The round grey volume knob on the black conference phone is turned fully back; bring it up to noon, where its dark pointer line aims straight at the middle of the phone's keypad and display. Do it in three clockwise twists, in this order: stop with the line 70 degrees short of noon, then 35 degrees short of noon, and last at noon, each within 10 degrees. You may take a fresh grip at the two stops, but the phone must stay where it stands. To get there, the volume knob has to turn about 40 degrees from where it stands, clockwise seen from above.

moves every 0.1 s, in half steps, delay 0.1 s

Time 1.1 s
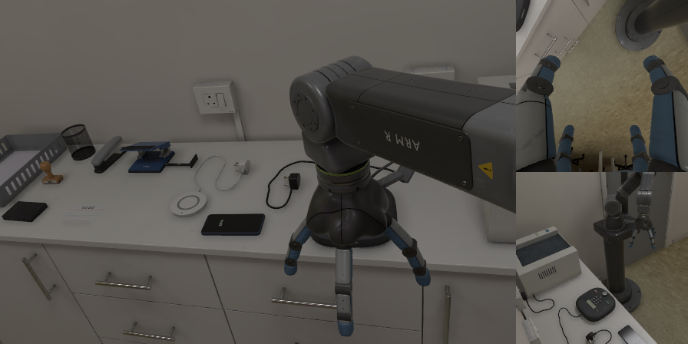C533 R510620359500600500473500404150t500414647i586500647m500586647r414500647e558550282

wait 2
R498496499
R498488499501498503500
R497478497502496505500
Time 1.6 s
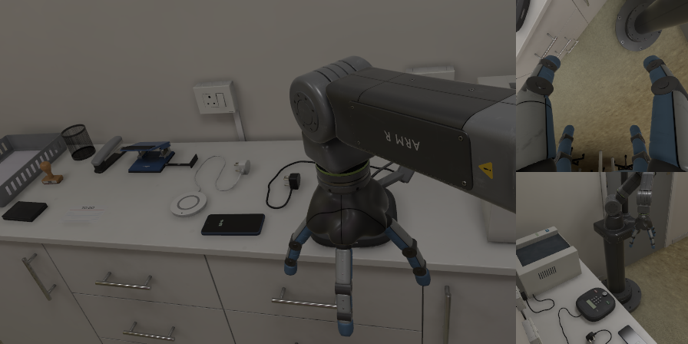C533 R510620359500600500473500404150t500414647i586500647m500586647r414500647e558550282

R495470496503494508500
R493460495504492510500
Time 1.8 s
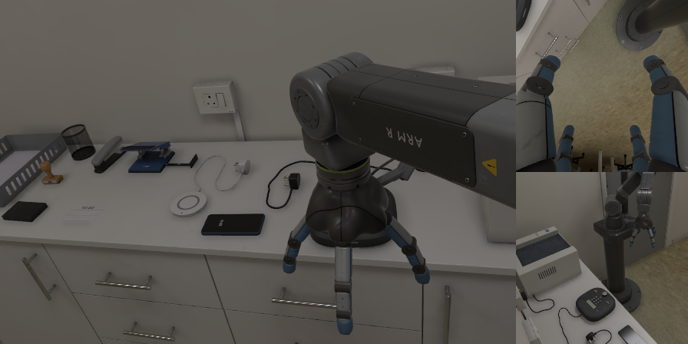C533 R509618359499600501474500403150t500414647i586500647m500586647r414500647e559550282

R493452495505490513500
R494444493504488515500
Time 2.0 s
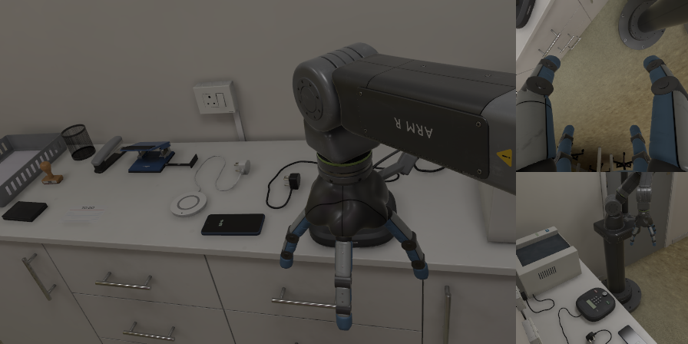C533 R509615359496600502476501403150t500414647i586500647m500586647r414500647e561548281

R496438494506486516500e546474494
R497432492506486518500e552472496
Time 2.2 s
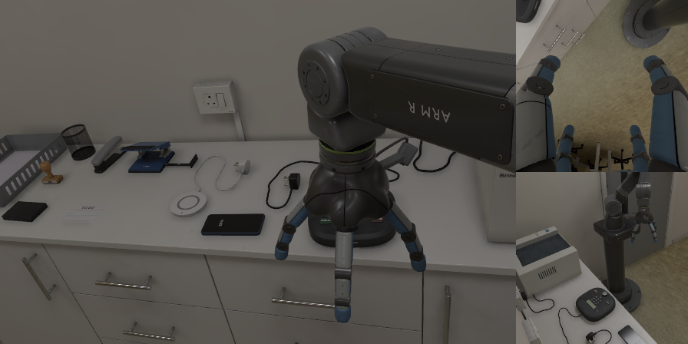C533 R508610358491600503479501402150t500414647i586500647m500586647r414500647e564547280

R501426494507486520500e557470498
R502424494504486521500e558470503
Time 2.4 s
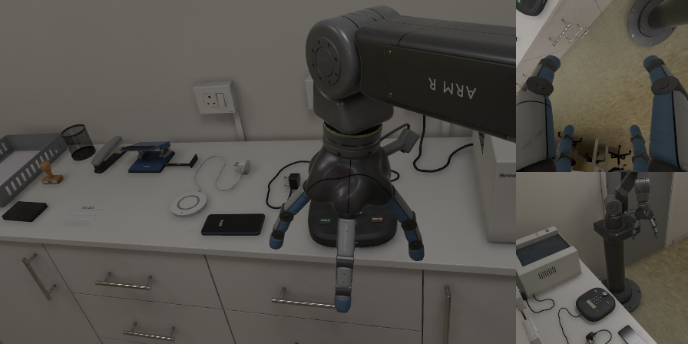C533 R508605358486599505483502401150t500414647i586500647m500586647r414500647e569544280

R507422499504484521500e562468507
R510422502504484521500e564468514
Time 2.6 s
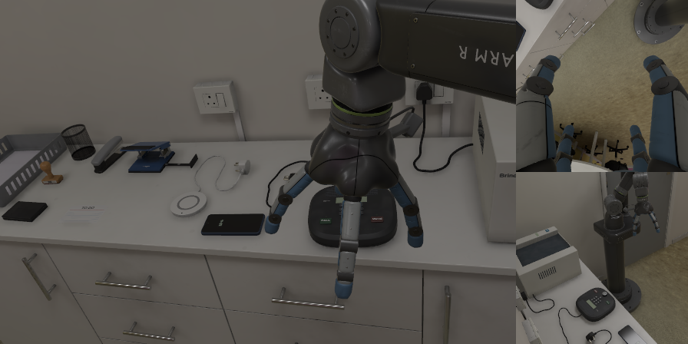C533 R508598357480598506487503401150t500414647i586500647m500586647r414500647e574542280

R512424507503482523500e566468519
R515428511501484522500e567470526
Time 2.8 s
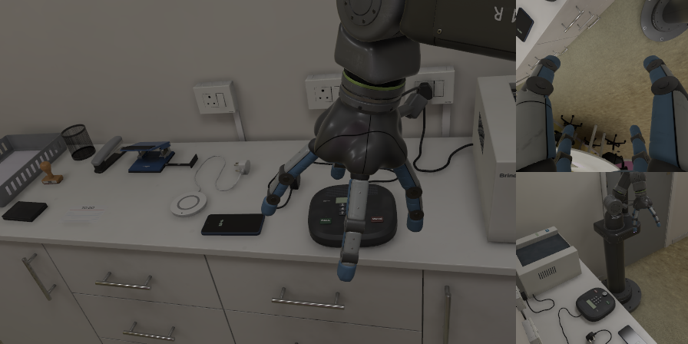C533 R508591357473596506492504400150t500414647i586500647m500586647r414500647e579539280

R519436517499484523500e566470533
R521444522500484522500e564472538
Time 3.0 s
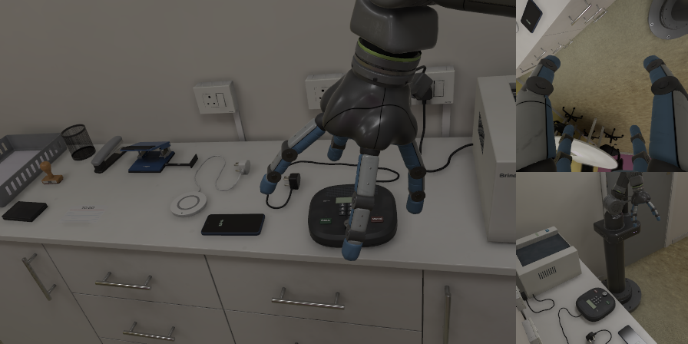C533 R509584358466594505497504400150t500414647i586500647m500586647r414500647e585536282

R522454529498486521500e561474546
R522466535497486518500e555476554
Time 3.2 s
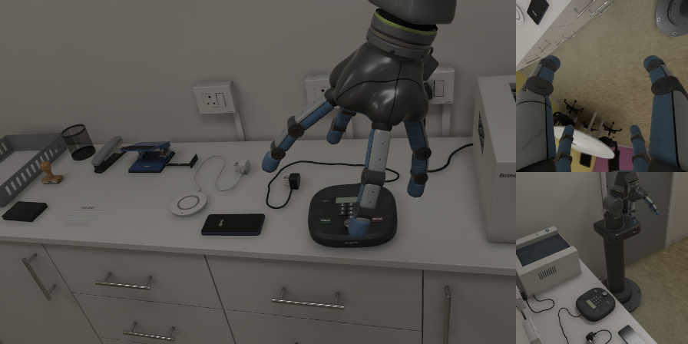C533 R511579360460592503501504400150t500414647i586500647m500586647r414500647e590534285

R520478541495486517500e550480561
R518492545494486515500e542482566
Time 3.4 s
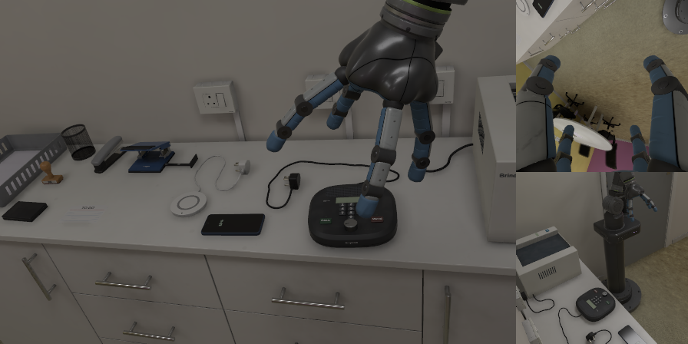C533 R512575362455589500505503400150t500414647i586500647m500586647r414500647e596532290

R515506548493488512500e534486569
R511520550492488508500e524490571
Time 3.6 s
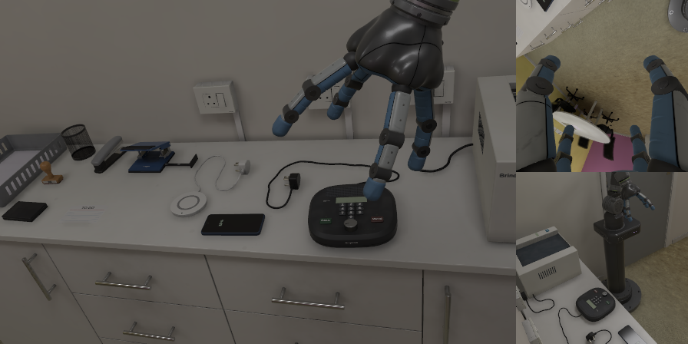C533 R514574366450587497510502400150t500414647i586500647m500586647r414500647e600530295

R508534551494488504500e514492574
R505546550493488501500e506496572
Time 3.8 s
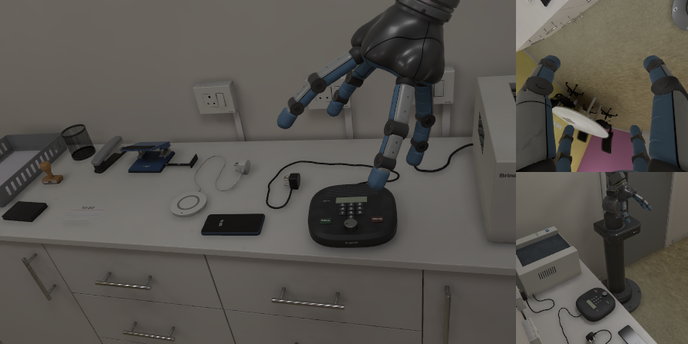C533 R515575370448585493513500401150t500414647i586500647m500586647r414500647e602529301

R501556548494490499500e496500570
R497566547493490497500
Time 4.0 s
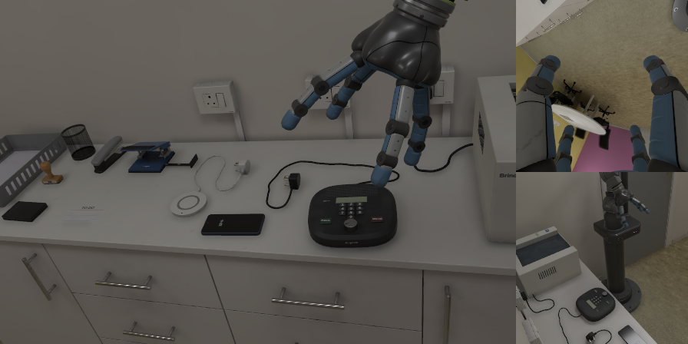C533 R516579374448585489517498401150t500414647i586500647m500586647r414500647e603529308

R495574542494490493500
R495580537495490491500
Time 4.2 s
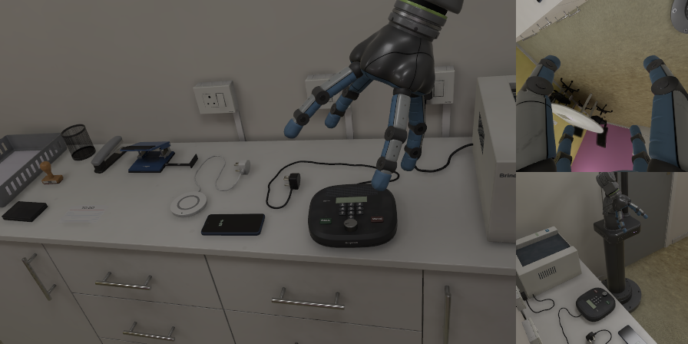C533 R516584379449585486520496402150t500414647i586500647m500586647r414500647e602529314

R495584533498490490500e466510553
R496584531498490488500e461512546
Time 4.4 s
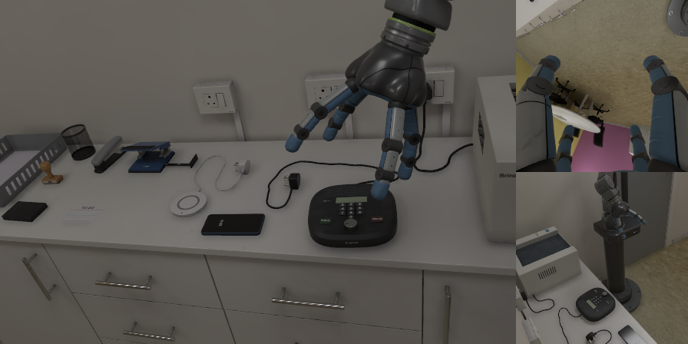C533 R515591382451586482523493403150t500414647i586500647m500586647r414500647e600529320

R493586525502488486500e453514539
R494592524503488484500e449516537
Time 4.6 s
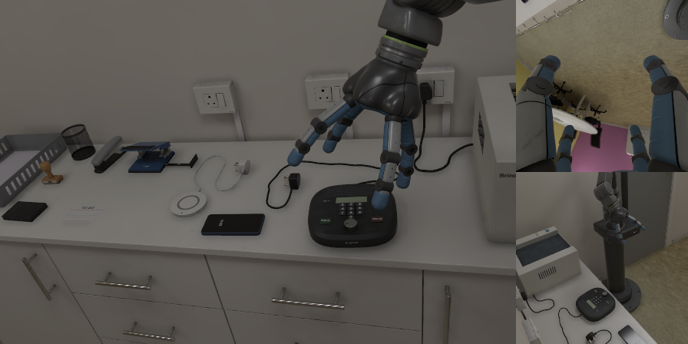C533 R515597384454587481525492404150t500414647i586500647m500586647r414500647e598530324

R497582516503488484500e453514528
R500576515503490484500e455514524
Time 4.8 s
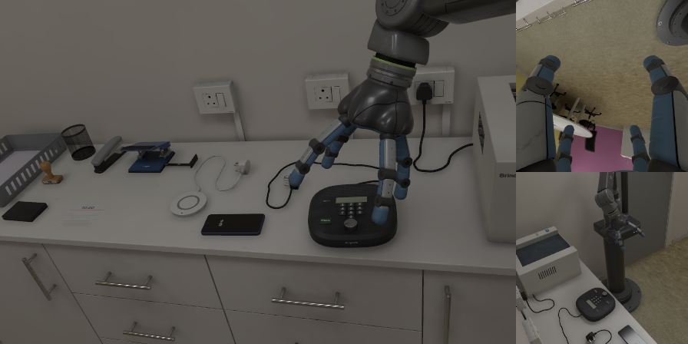C533 R514606386459589479529491405150t500414647i586500647m500586647r414500647e593531327

R501570513504490484500e455516518
R502562512506490485500e458514512
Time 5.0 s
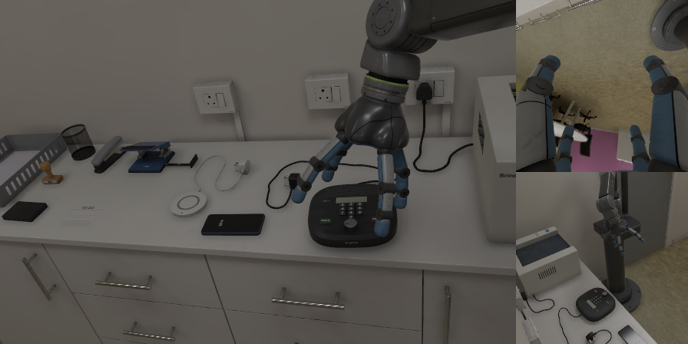C533 R515613388464591478532490406150t500414647i586500647m500586647r414500647e589533330

R502556510506490485500e459514509
R503548508505492487500e463512506
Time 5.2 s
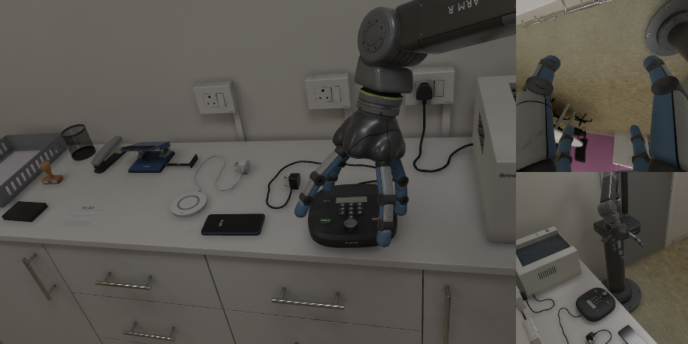C533 R515619389469593479534490406150t500414647i586500647m500586647r414500647e585534331

R504542506505494489500e466512503
R502536505504494491500e471510501
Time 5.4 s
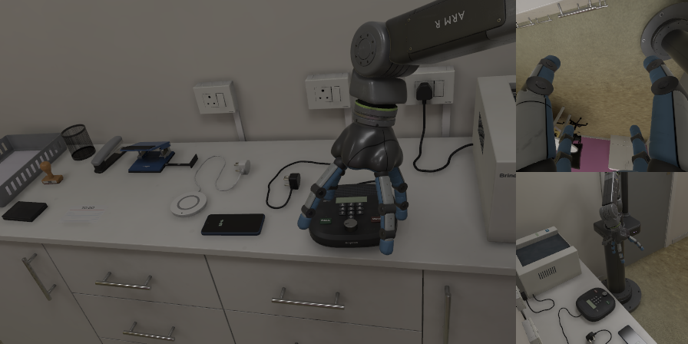C533 R515623390474594479536490407150t500414647i586500647m500586647r414500647e582535332

R503530503504494491500e476510501
R503522503503494493500e480508500
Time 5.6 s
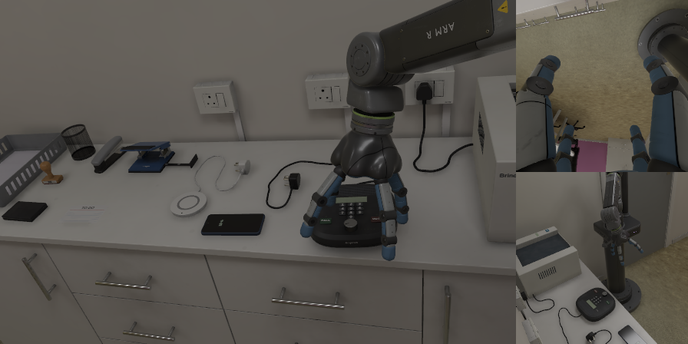C533 R516626390477595480538490408150t500414647i586500647m500586647r414500647e579536332

R501516503502496494500
R501510503502498496500
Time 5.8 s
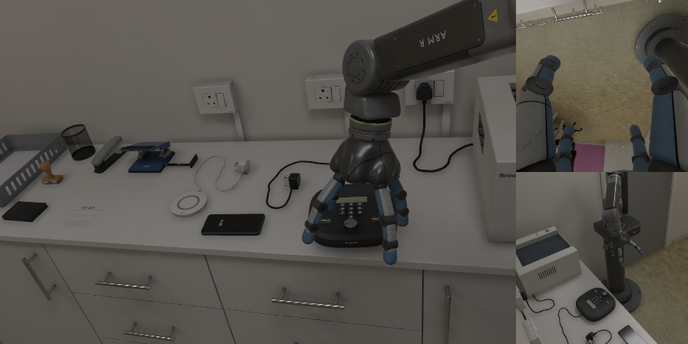C533 R516629391479596481539490408150t500414647i586500647m500586647r414500647e577537332

hold
hold
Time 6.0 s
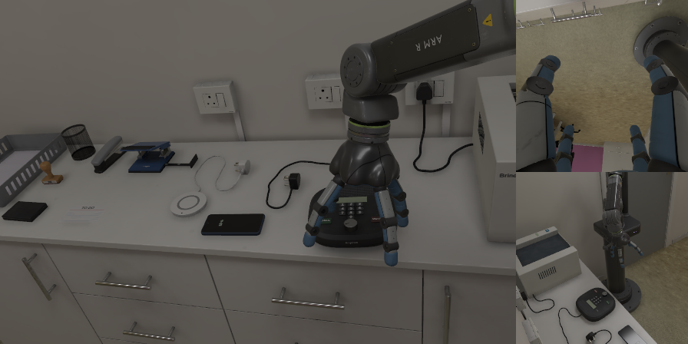C533 R516630391481596481540490409150t500414647i586500647m500586647r414500647e576537332

hold
R501502507503498499500t500504500i496500500m500496500r504500500
R501504518503496499500t500510500i490500500m500490500r510500500
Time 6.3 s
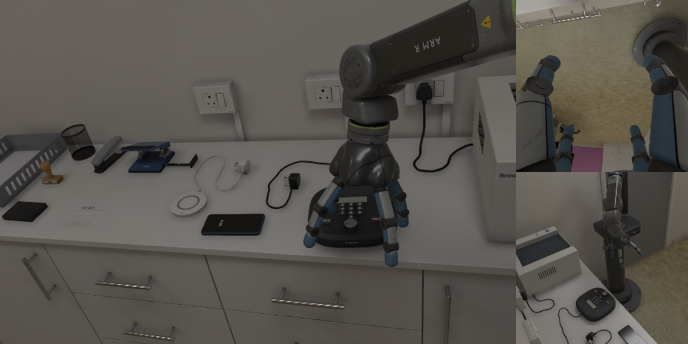C533 R516630391481596481540490409150t500414647i586500647m500586647r414500647e576537332

R500508535505492498500t500512500i489500500m500489500r511500500
R502510546506490496500t500510500i489500500m500489500r511500500
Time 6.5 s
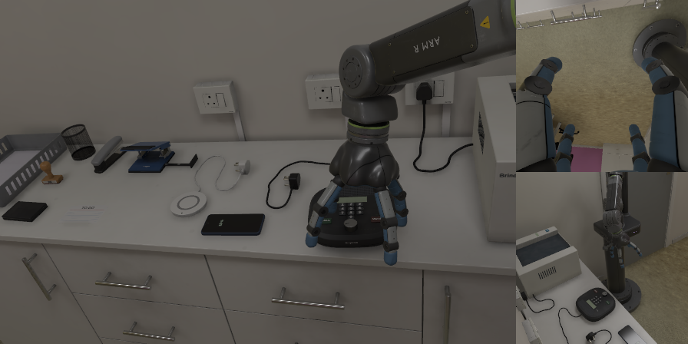C533 R516630392482597482541491409145t500419647i581500647m500581647r419500647e576538332

R501510555509488495500t500507500i489500500m500489500r511500500
R501512559509488495500t500505500i489500500m500489500r511500500
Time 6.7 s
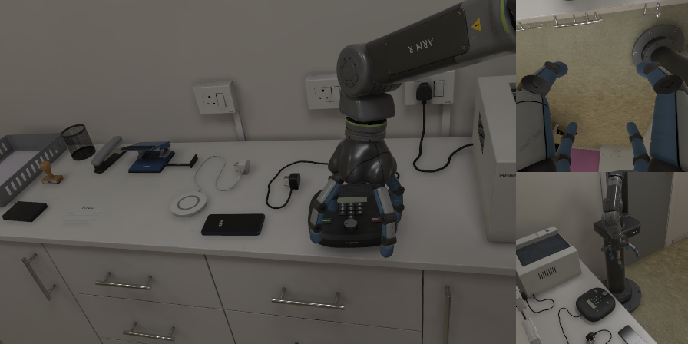C533 R516631396483597483543492410130t500427647i573500647m500573647r427500647e574539334

R502514562510488496500t500505500i489500500m500489500r511500500
R504516562510488496500t500506500i489500500m500489500r511500500e462530523
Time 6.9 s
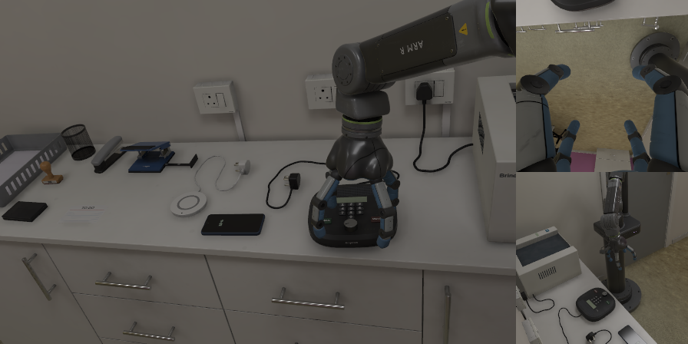C533 R516632401485598485546493412120t500431647i566500647m500566647r434500647e571541337

R502516562509488493500t500507500i489500500m500489500r511500500e455534518
R502516562509488493500t500508500i489500500m500489500r511500500e451538518
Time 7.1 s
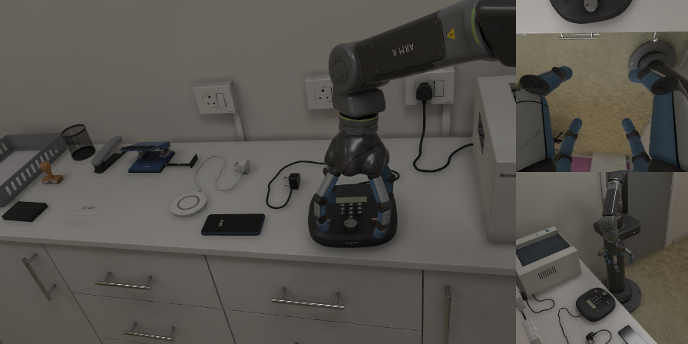C533 R517633406487598487549495413110t500434647i560500647m500560647r440500647e569543339

R500518561509488493500t500509500i489500500m500489500r511500500e455540520
R503520560509488495500t500509500i488500500m500488500r512500500e458542521
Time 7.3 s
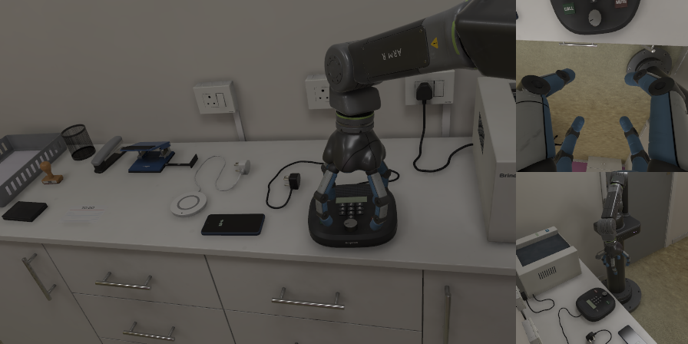C533 R517635412490599489552496415098t500439647i553500647m500553647r447500647e564547341

R502524557509488495500t500509500i488500500m500488500r512500500e458544521
R504526558509488495500t500510500i494500500m500494500r506500500e460548522
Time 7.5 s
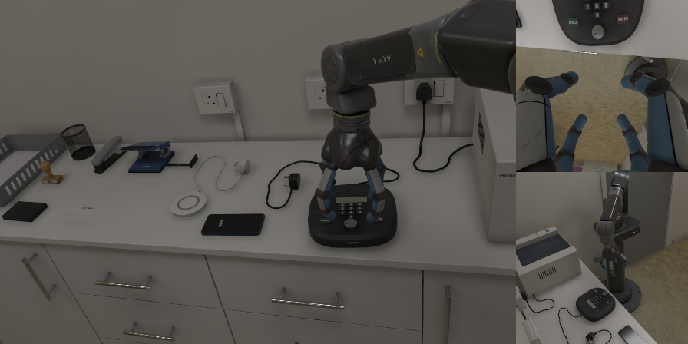C533 R517636417492599492555497417086t500445647i547500647m500547647r453500647e561550342

R502530555509486493500t500512499i495500499m500495499r505500499e462550523
R501532553509486493500i498500499m500498499r502500499e464550524
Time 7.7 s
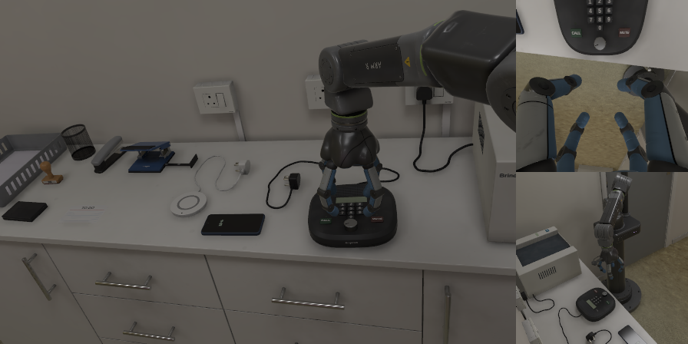C533 R518639422494600494558499419074t500451647i541500647m500541647r459500647e557554344

R500536546508488492500t500506499i487500497m500487497r513500497
R501536539507490494500t500501500i499500500m500499500r501500500
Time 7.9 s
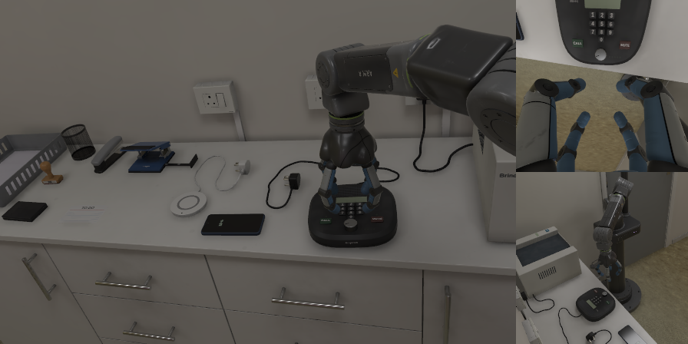C533 R518641427496600496562499421065t500458646i539500646m500539646r461500646e554559347

R500534530506492496500t500504499i496500499m500496499r504500499
R501528522505492498500t500502500i505500501m500505501r495500501
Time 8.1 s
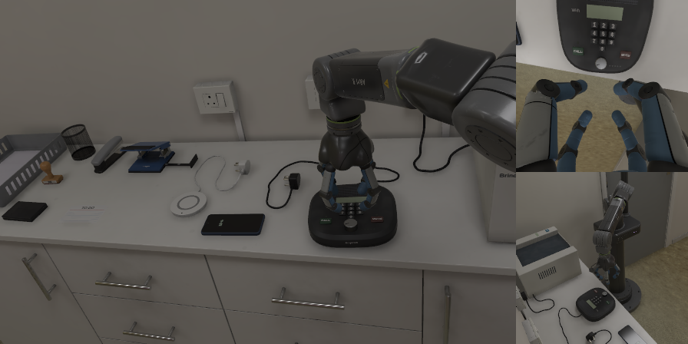C533 R518645430498600498564499423058t500460646i533500645m500533645r467500645e552563349

R499520513
R499512506503496499500
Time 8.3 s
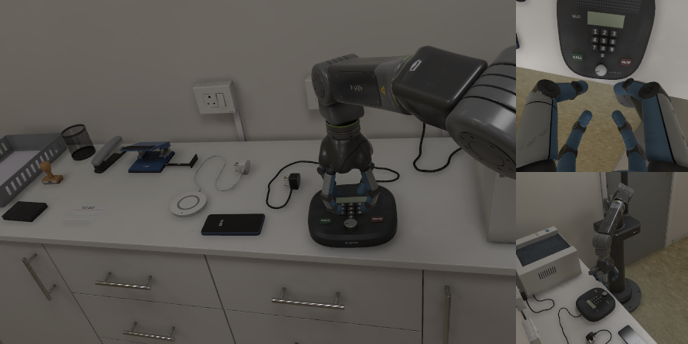C533 R518647433499600499566500425057t500462646i535500646m500535646r465500646e551565350

R498506504t500500501
hold
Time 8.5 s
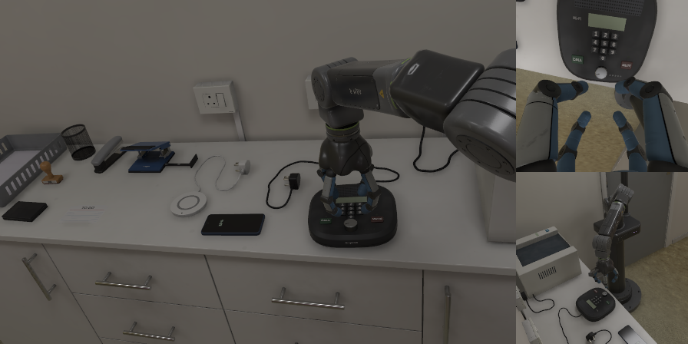C533 R518649434500600500567500426060t500462646i538500646m500538646r462500646e551565351

hold
hold
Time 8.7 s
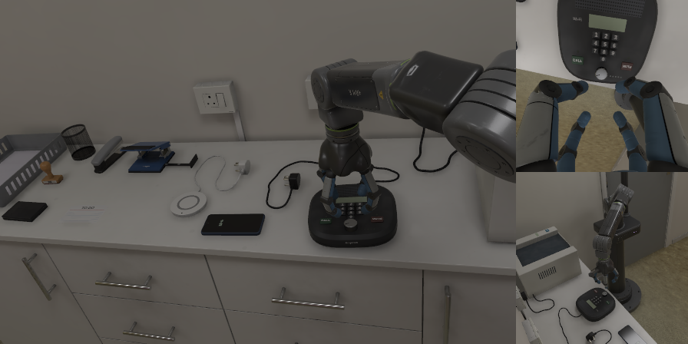C533 R518649434500600501567501426060t500462647i538500646m500538646r462500646e551566351

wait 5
R500510504t500502499i499500500m500499500r501500500
R501522513t500507498i492500498m500492498r508500498
R500540522t500503500i498500500m500498500r502500500
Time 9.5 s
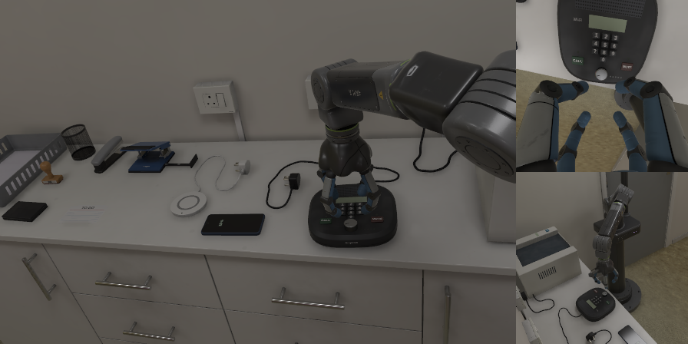C533 R518649434500600501567501426059t500463646i538500646m500538646r462500646e551566351

R500550526500498500500t500503501i496500501m500496501r504500501
R499556523t500502500i496500500m500496500r504500500
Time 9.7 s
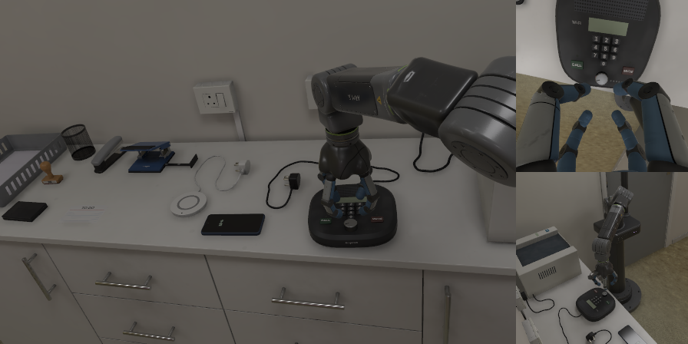C533 R518653436500600500567500426052t500466646i534500646m500534646r466500646e550568352

R498556519t500511496i484500495m500484495r516500495
R499554513t500504500i497500500m500497500r503500500
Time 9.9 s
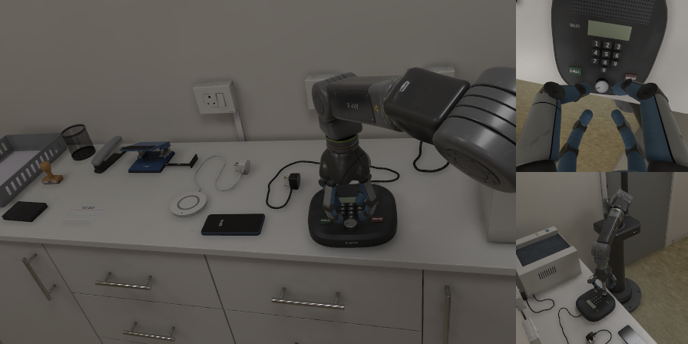C533 R518658438500600500568500427048t500468646i531500646m500531646r469500646e550571355

R499550506500498500500t500503500i496500499m500496499r504500499
R501540503t500509497i487500495m500487495r513500495
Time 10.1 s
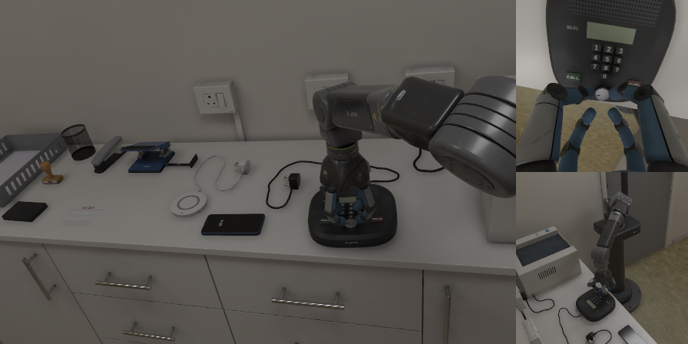C533 R518663439500600500568500427037t500472645i526500645m500526645r474500645e549574357

R502530501t500501501i499500502m500499502r501500502
R502520501t500500502i502500503m500502503r498500503
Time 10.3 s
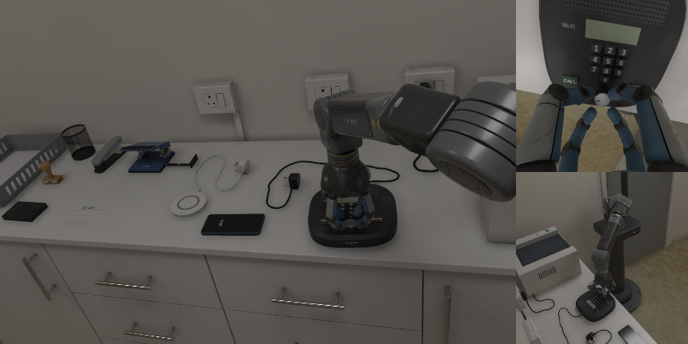C533 R518666439500600500569500427026t500477644i520500642m500520642r480500642e549576357

R500514500t500500501i500500501m500500501r500500501
Rt500512495i485500493m500485493r515500493
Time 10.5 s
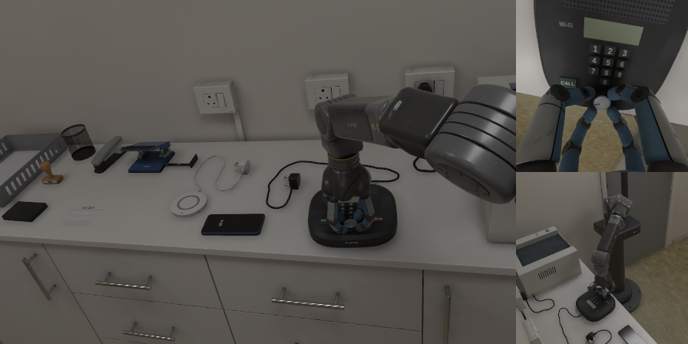C533 R518668439500600500569500427032t500475646i523500646m500523646r477500646e549577358

Rt500501500i498500500m500498500r502500500
Rt500503499i493500498m500494498r506500498
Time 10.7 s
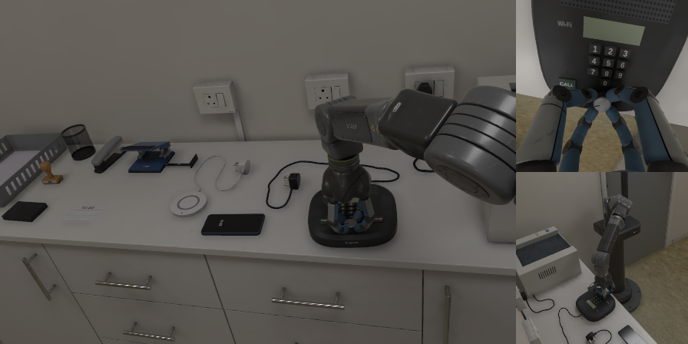C533 R518668439500600500569500427022t500480644i519500644m500519644r481500644e548577358

Rt500511495i481500490m500481490r519500490
Rt500521488i469500480m500469480r530500480
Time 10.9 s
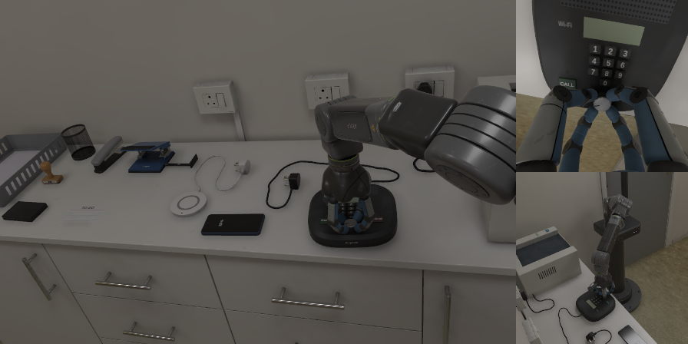C533 R518668439500600500569500427023t500480644i520500645m500519645r481500644e548577358

R500502500r530500480
Rt500518489i470500480
Rr529501481
hold
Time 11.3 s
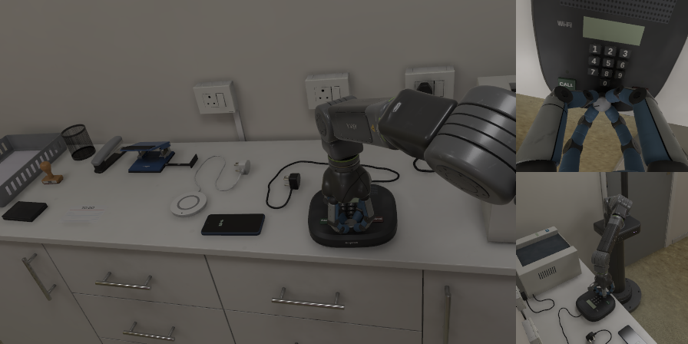C533 R518668439500600500569500427020t500482644i518500644m500518644r482500644e548577358

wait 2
R500502500500512500500
R500502500500528500500
R500502500500550500500
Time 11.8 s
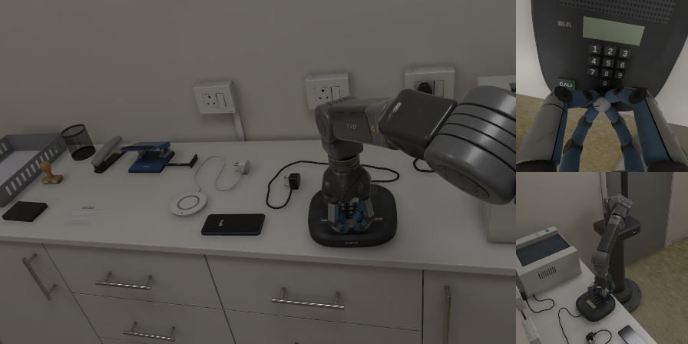C533 R518668439500600500568500426020t500482644i518500644m500518644r482500644e548577358

R500502500500568500500
R500502500500578500500
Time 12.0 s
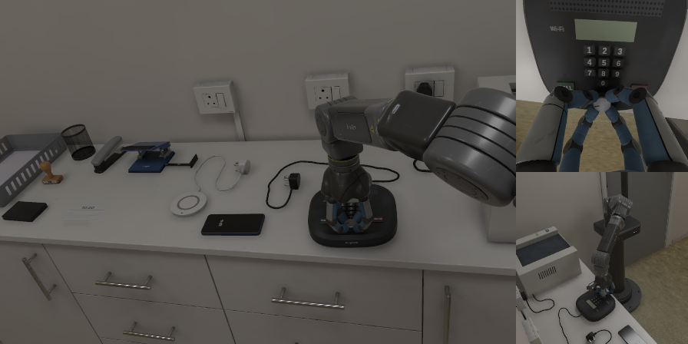C533 R518668439500600500558500419020t500482644i518500644m500518644r482500644e548578357

R500502500500580500500
R500502500500568500500
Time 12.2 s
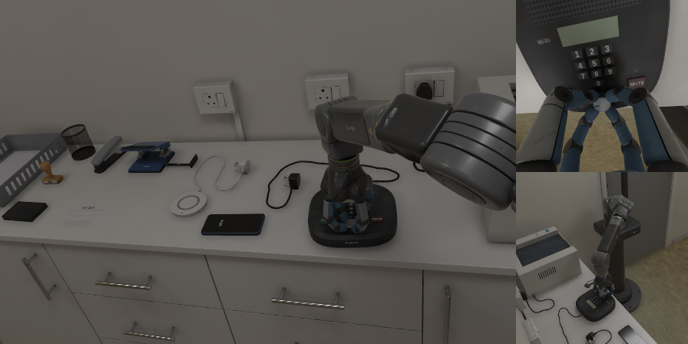C533 R518668439500600500538500407020t500482644i518500644m500518644r482500644e547579357

R500502500500552500500
R500502500500530500500
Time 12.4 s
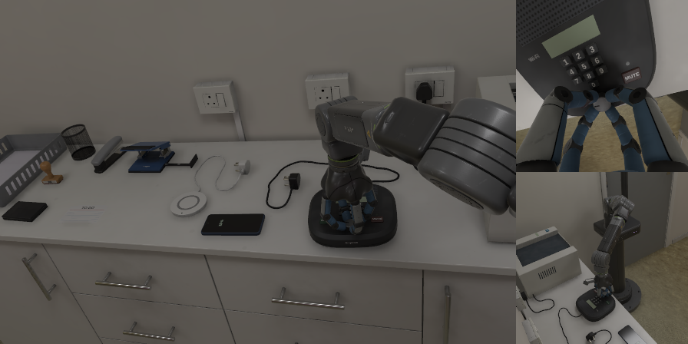C533 R518668439500600500516500401020t500482644i518500644m500518644r482500644e546580356

hold
hold
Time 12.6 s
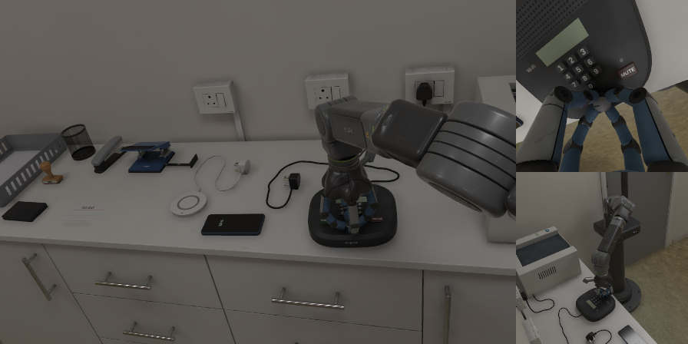C533 R518668439500600500504500400020t500482644i518500644m500518644r482500644e545580356

hold
hold
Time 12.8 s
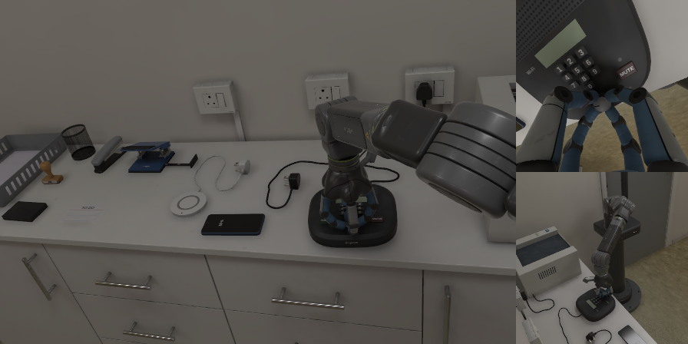C533 R518668439500600500503500400020t500482644i518500644m500518644r482500644e545580356

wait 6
R500502500500510500500
R500502500500524500500
R500502500500542500500
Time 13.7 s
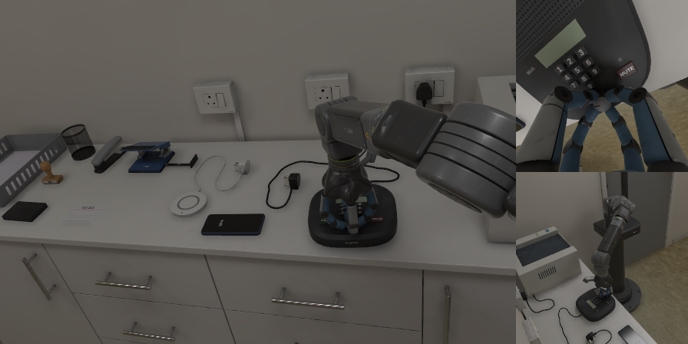C533 R518668439500600500502500400020t500482644i518500644m500518644r482500644e545580356

R500502500500556500500i470502480
R500502500500564500500
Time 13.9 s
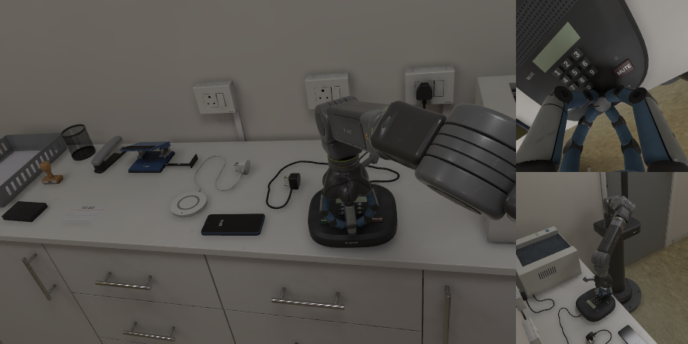C533 R518668439500600500491500400020t500482644i518500644m500518644r482500644e545581356

R500502500500566500500
R500502500500558500500
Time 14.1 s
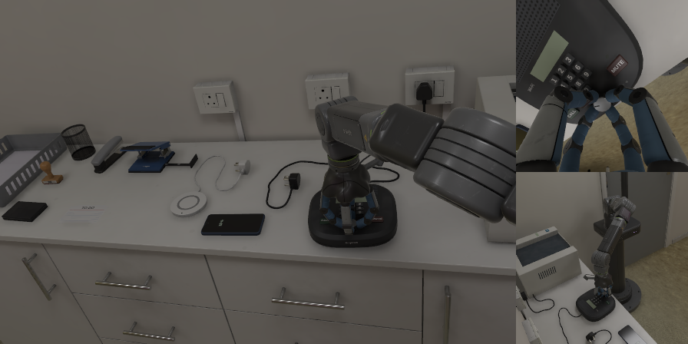C533 R518668439500600500473500404020t500482644i518500644m500518644r482500644e544581355

R500502500500544500500
R500502500500526500500
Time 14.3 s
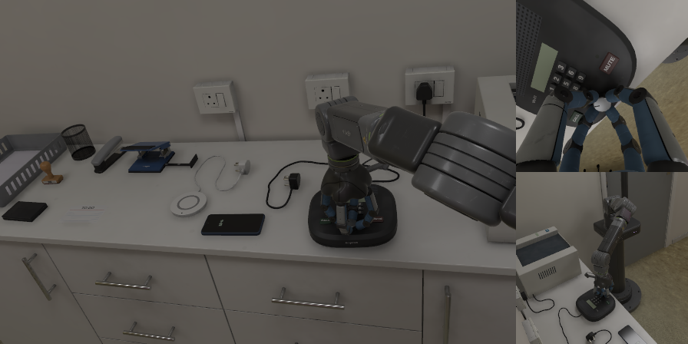C533 R518668439500600500456500410020t500482643i518500644m500518644r482500644e544582355

hold
hold
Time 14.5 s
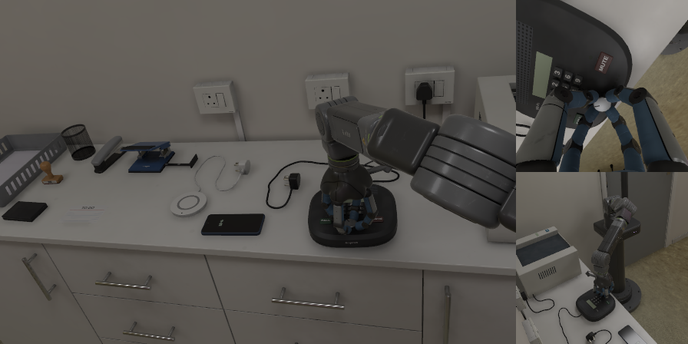C533 R518668439500600500447500415020t500482643i518500644m500518644r482500644e543583355

hold
hold
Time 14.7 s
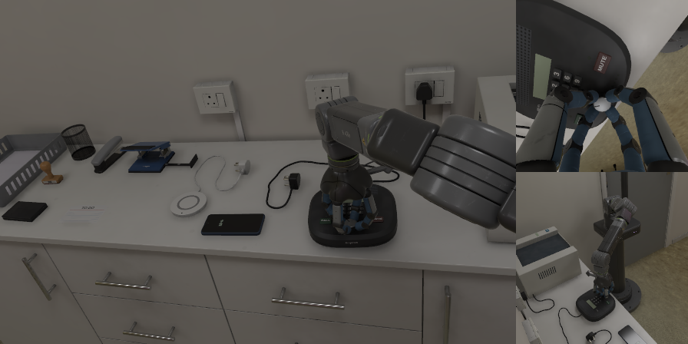C533 R518668439500600500446500416020t500482643i518500644m500518644r482500644e543583355

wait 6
R500502500500510500500
R500502500500522500500
R500502500500542500500
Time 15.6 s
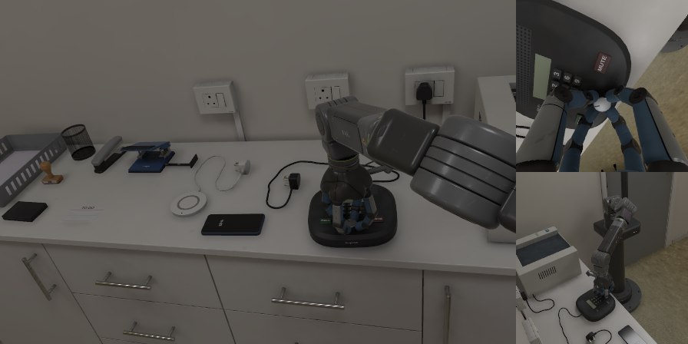C533 R518668439500600500445500417020t500482643i518500644m500518644r482500644e543583355

R500502500500556500500e497500497
R500502500500566500500
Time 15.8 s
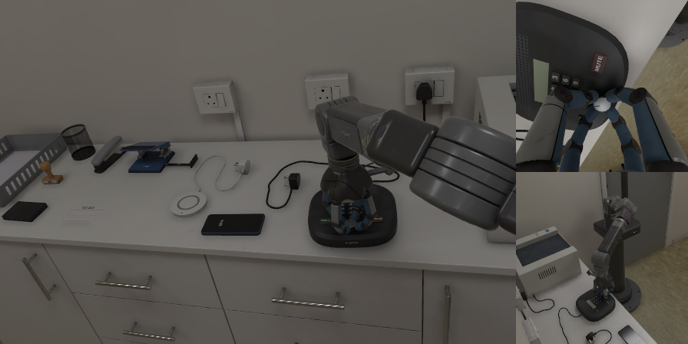C533 R518668439500600500437500423020t500482643i518500644m500518644r482500644e543583355

R500502500500568500500
R500502500500558500500
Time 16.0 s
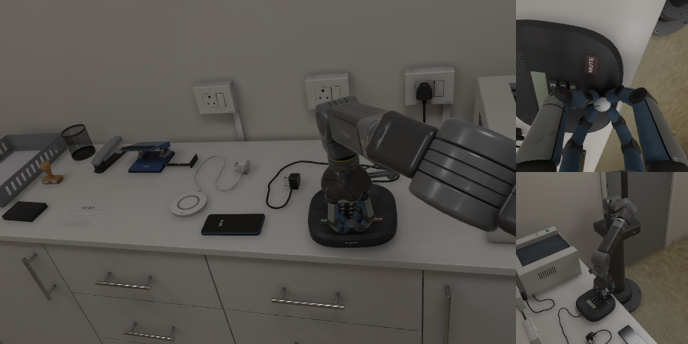C533 R518668440500600500423500436020t500482643i518500644m500518644r482500644e543583354

R500502500500544500500
R500502500500526500500
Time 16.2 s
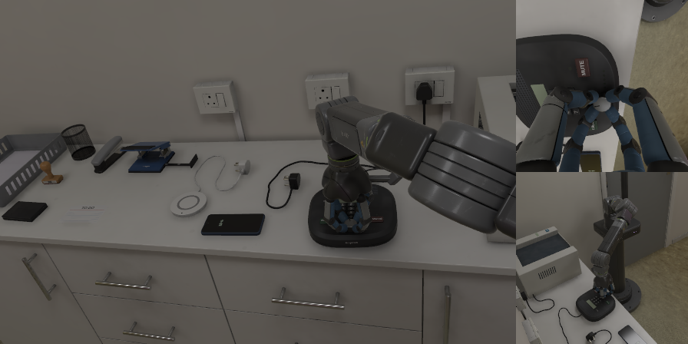C533 R518668440500600500412500452020t500482643i518500644m500518644r482500644e542584354

hold
hold
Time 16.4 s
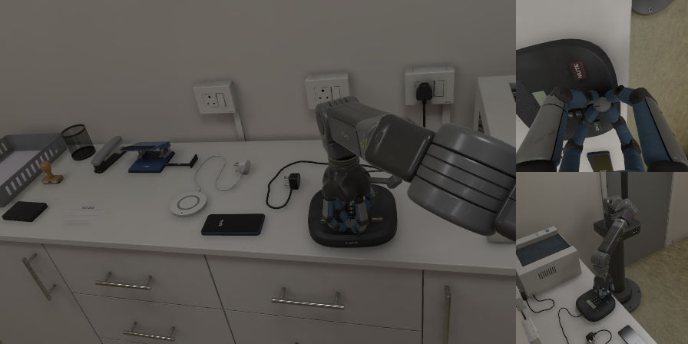C533 R518668440500600500408500461020t500482643i518500644m500518644r482500644e542584354

hold
hold
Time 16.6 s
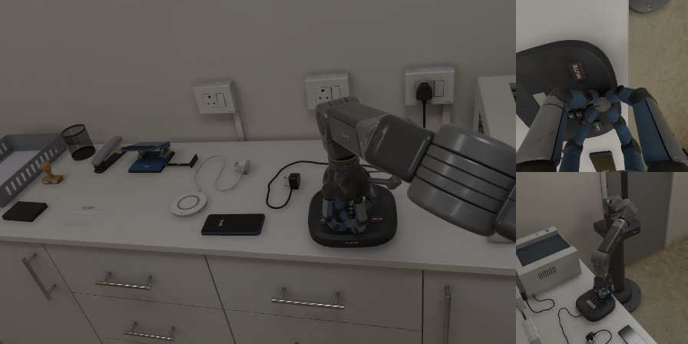C533 R518668440500600500407500463021t500481644i519500644m500518644r482500644e542584354

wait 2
R500500500t500509496i484501492m500484492r516500492
Rt500499500i499500500m500499500r501500500
R500498500i501500500m500501500r499500500
R501498498i499500500m500499500r501500500
R500496500i499500499m500500499r500500499
R500492500m500499499r501500499
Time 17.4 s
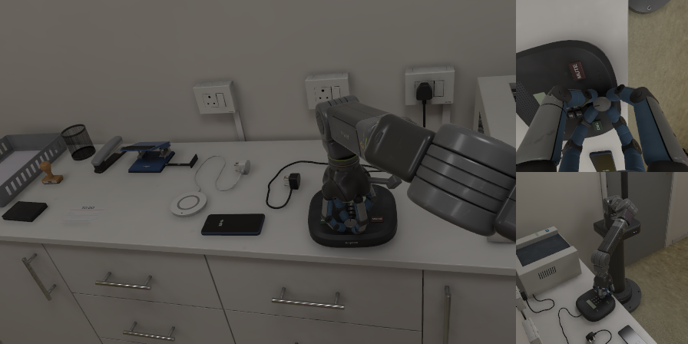C533 R518668439500600500407500462024t500480644i520500645m500520645r480500645e542584354

R500484500t500494500i507500500m500507500r494500500
R500472500t500494501i506500501m500506501
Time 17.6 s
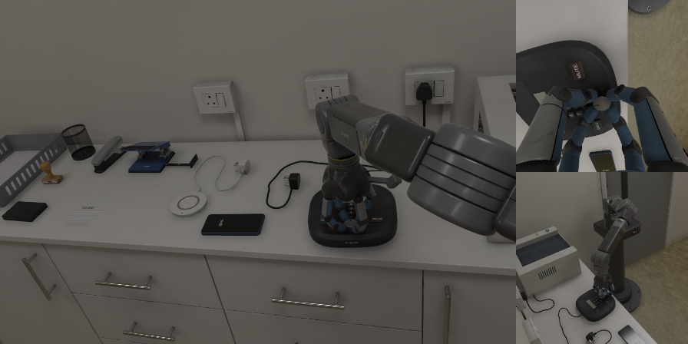C533 R518668439500600500407500462025t500480644i521500645m500520644r480500644e542584354

R500452500t500489501i511500501m500511501r489500501
R500434500t500494502i506500502m500506502r493500502
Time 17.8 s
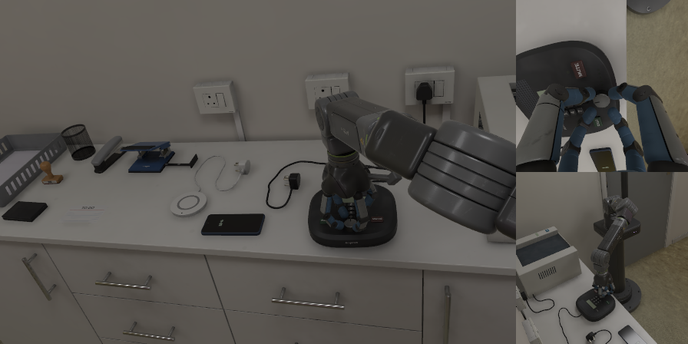C533 R518665439500600500407500462034t500474644i525500645m500525645r475500645e542583354

R498414499t500490501i510500501m500510501r490500501
R498406499t500495501i505500501m500505501r494500501
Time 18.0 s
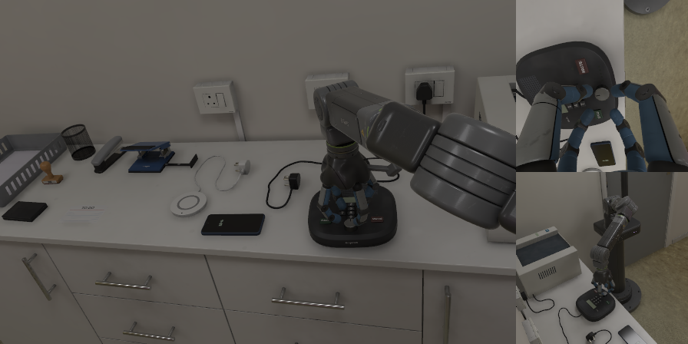C533 R518659439500600500407500462045t500469646i530500646m500530646r470500646e543581353

R500406500t500491501i509500501m500510501r491500501
R502414501t500496500i504500500m500504500r496500500
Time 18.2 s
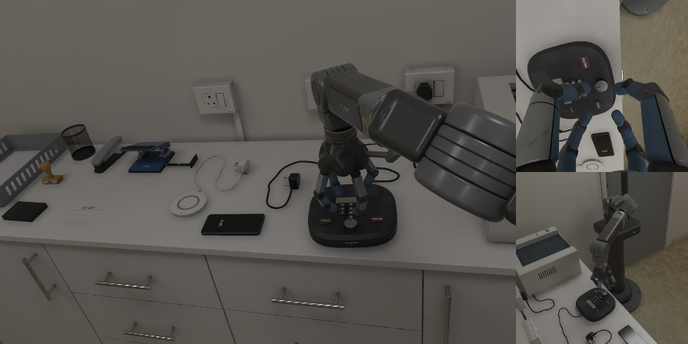C533 R518651439500600500407500462053t500465646i534500647m500534646r466500646e544578352

R500432500500500500500t500492500i508500500m500508500r492500500
R500452500t500490500i510500500m500510500r490500500
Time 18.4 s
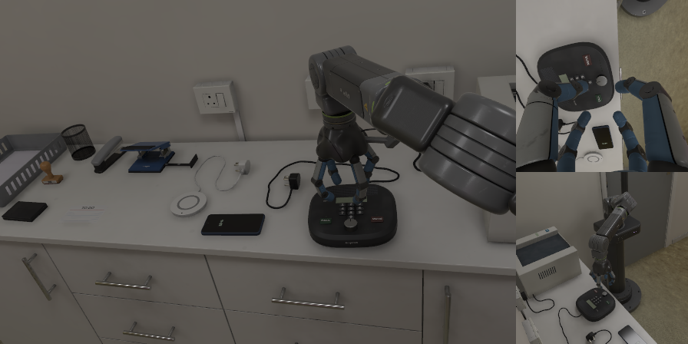C533 R518643439500600500407500462061t500461646i538500647m500538647r462500646e545576352

R500474500t500492500i509500500
hold
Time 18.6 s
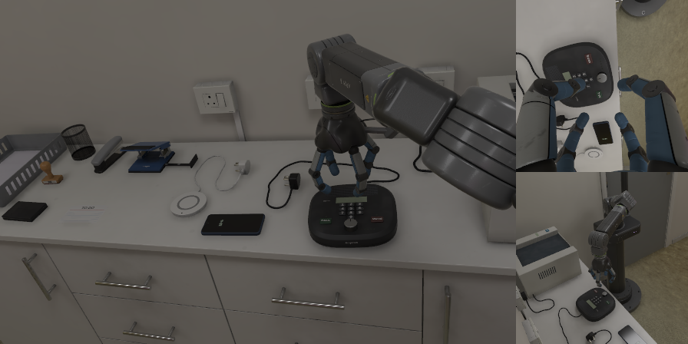C533 R518639439500600500407500462074t500454646i544500647m500544647r456500646e546574352

R500498500
hold
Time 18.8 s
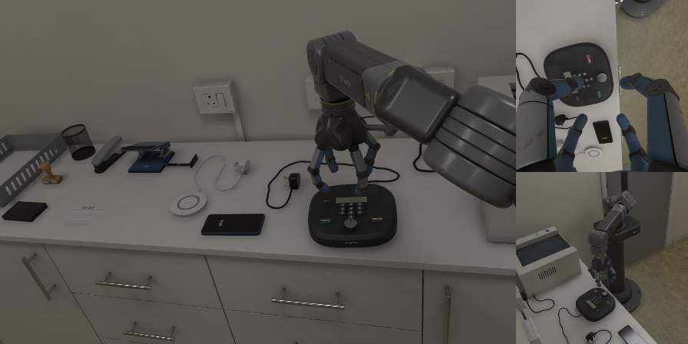C533 R518639439500600500407500462079t500452646i547500647m500547647r453500646e546574352

Rr499500500
hold
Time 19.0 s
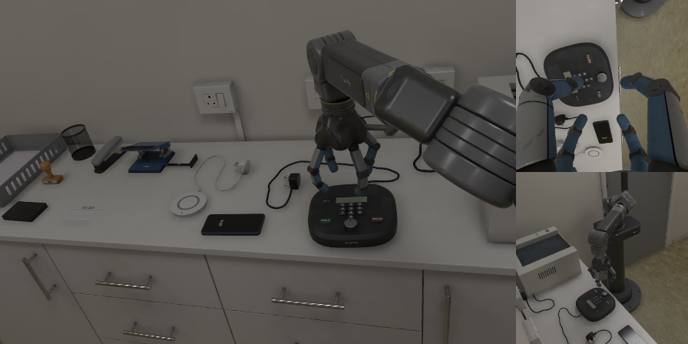C533 R518639439500600500407500462079t500452646i548500647m500547647r453500646e546574352

hold
hold
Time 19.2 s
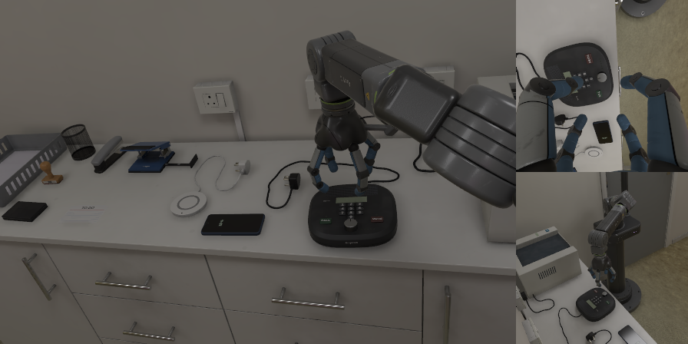C533 R518639439500600500407500462079t500452646i548500647m500547647r452500646e546574352

hold
hold
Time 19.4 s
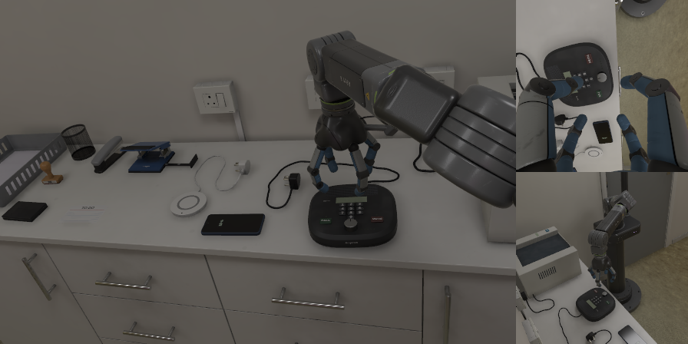C533 R518639439500600500407500462079t500452646i548500647m500547647r452500646e546574352

done
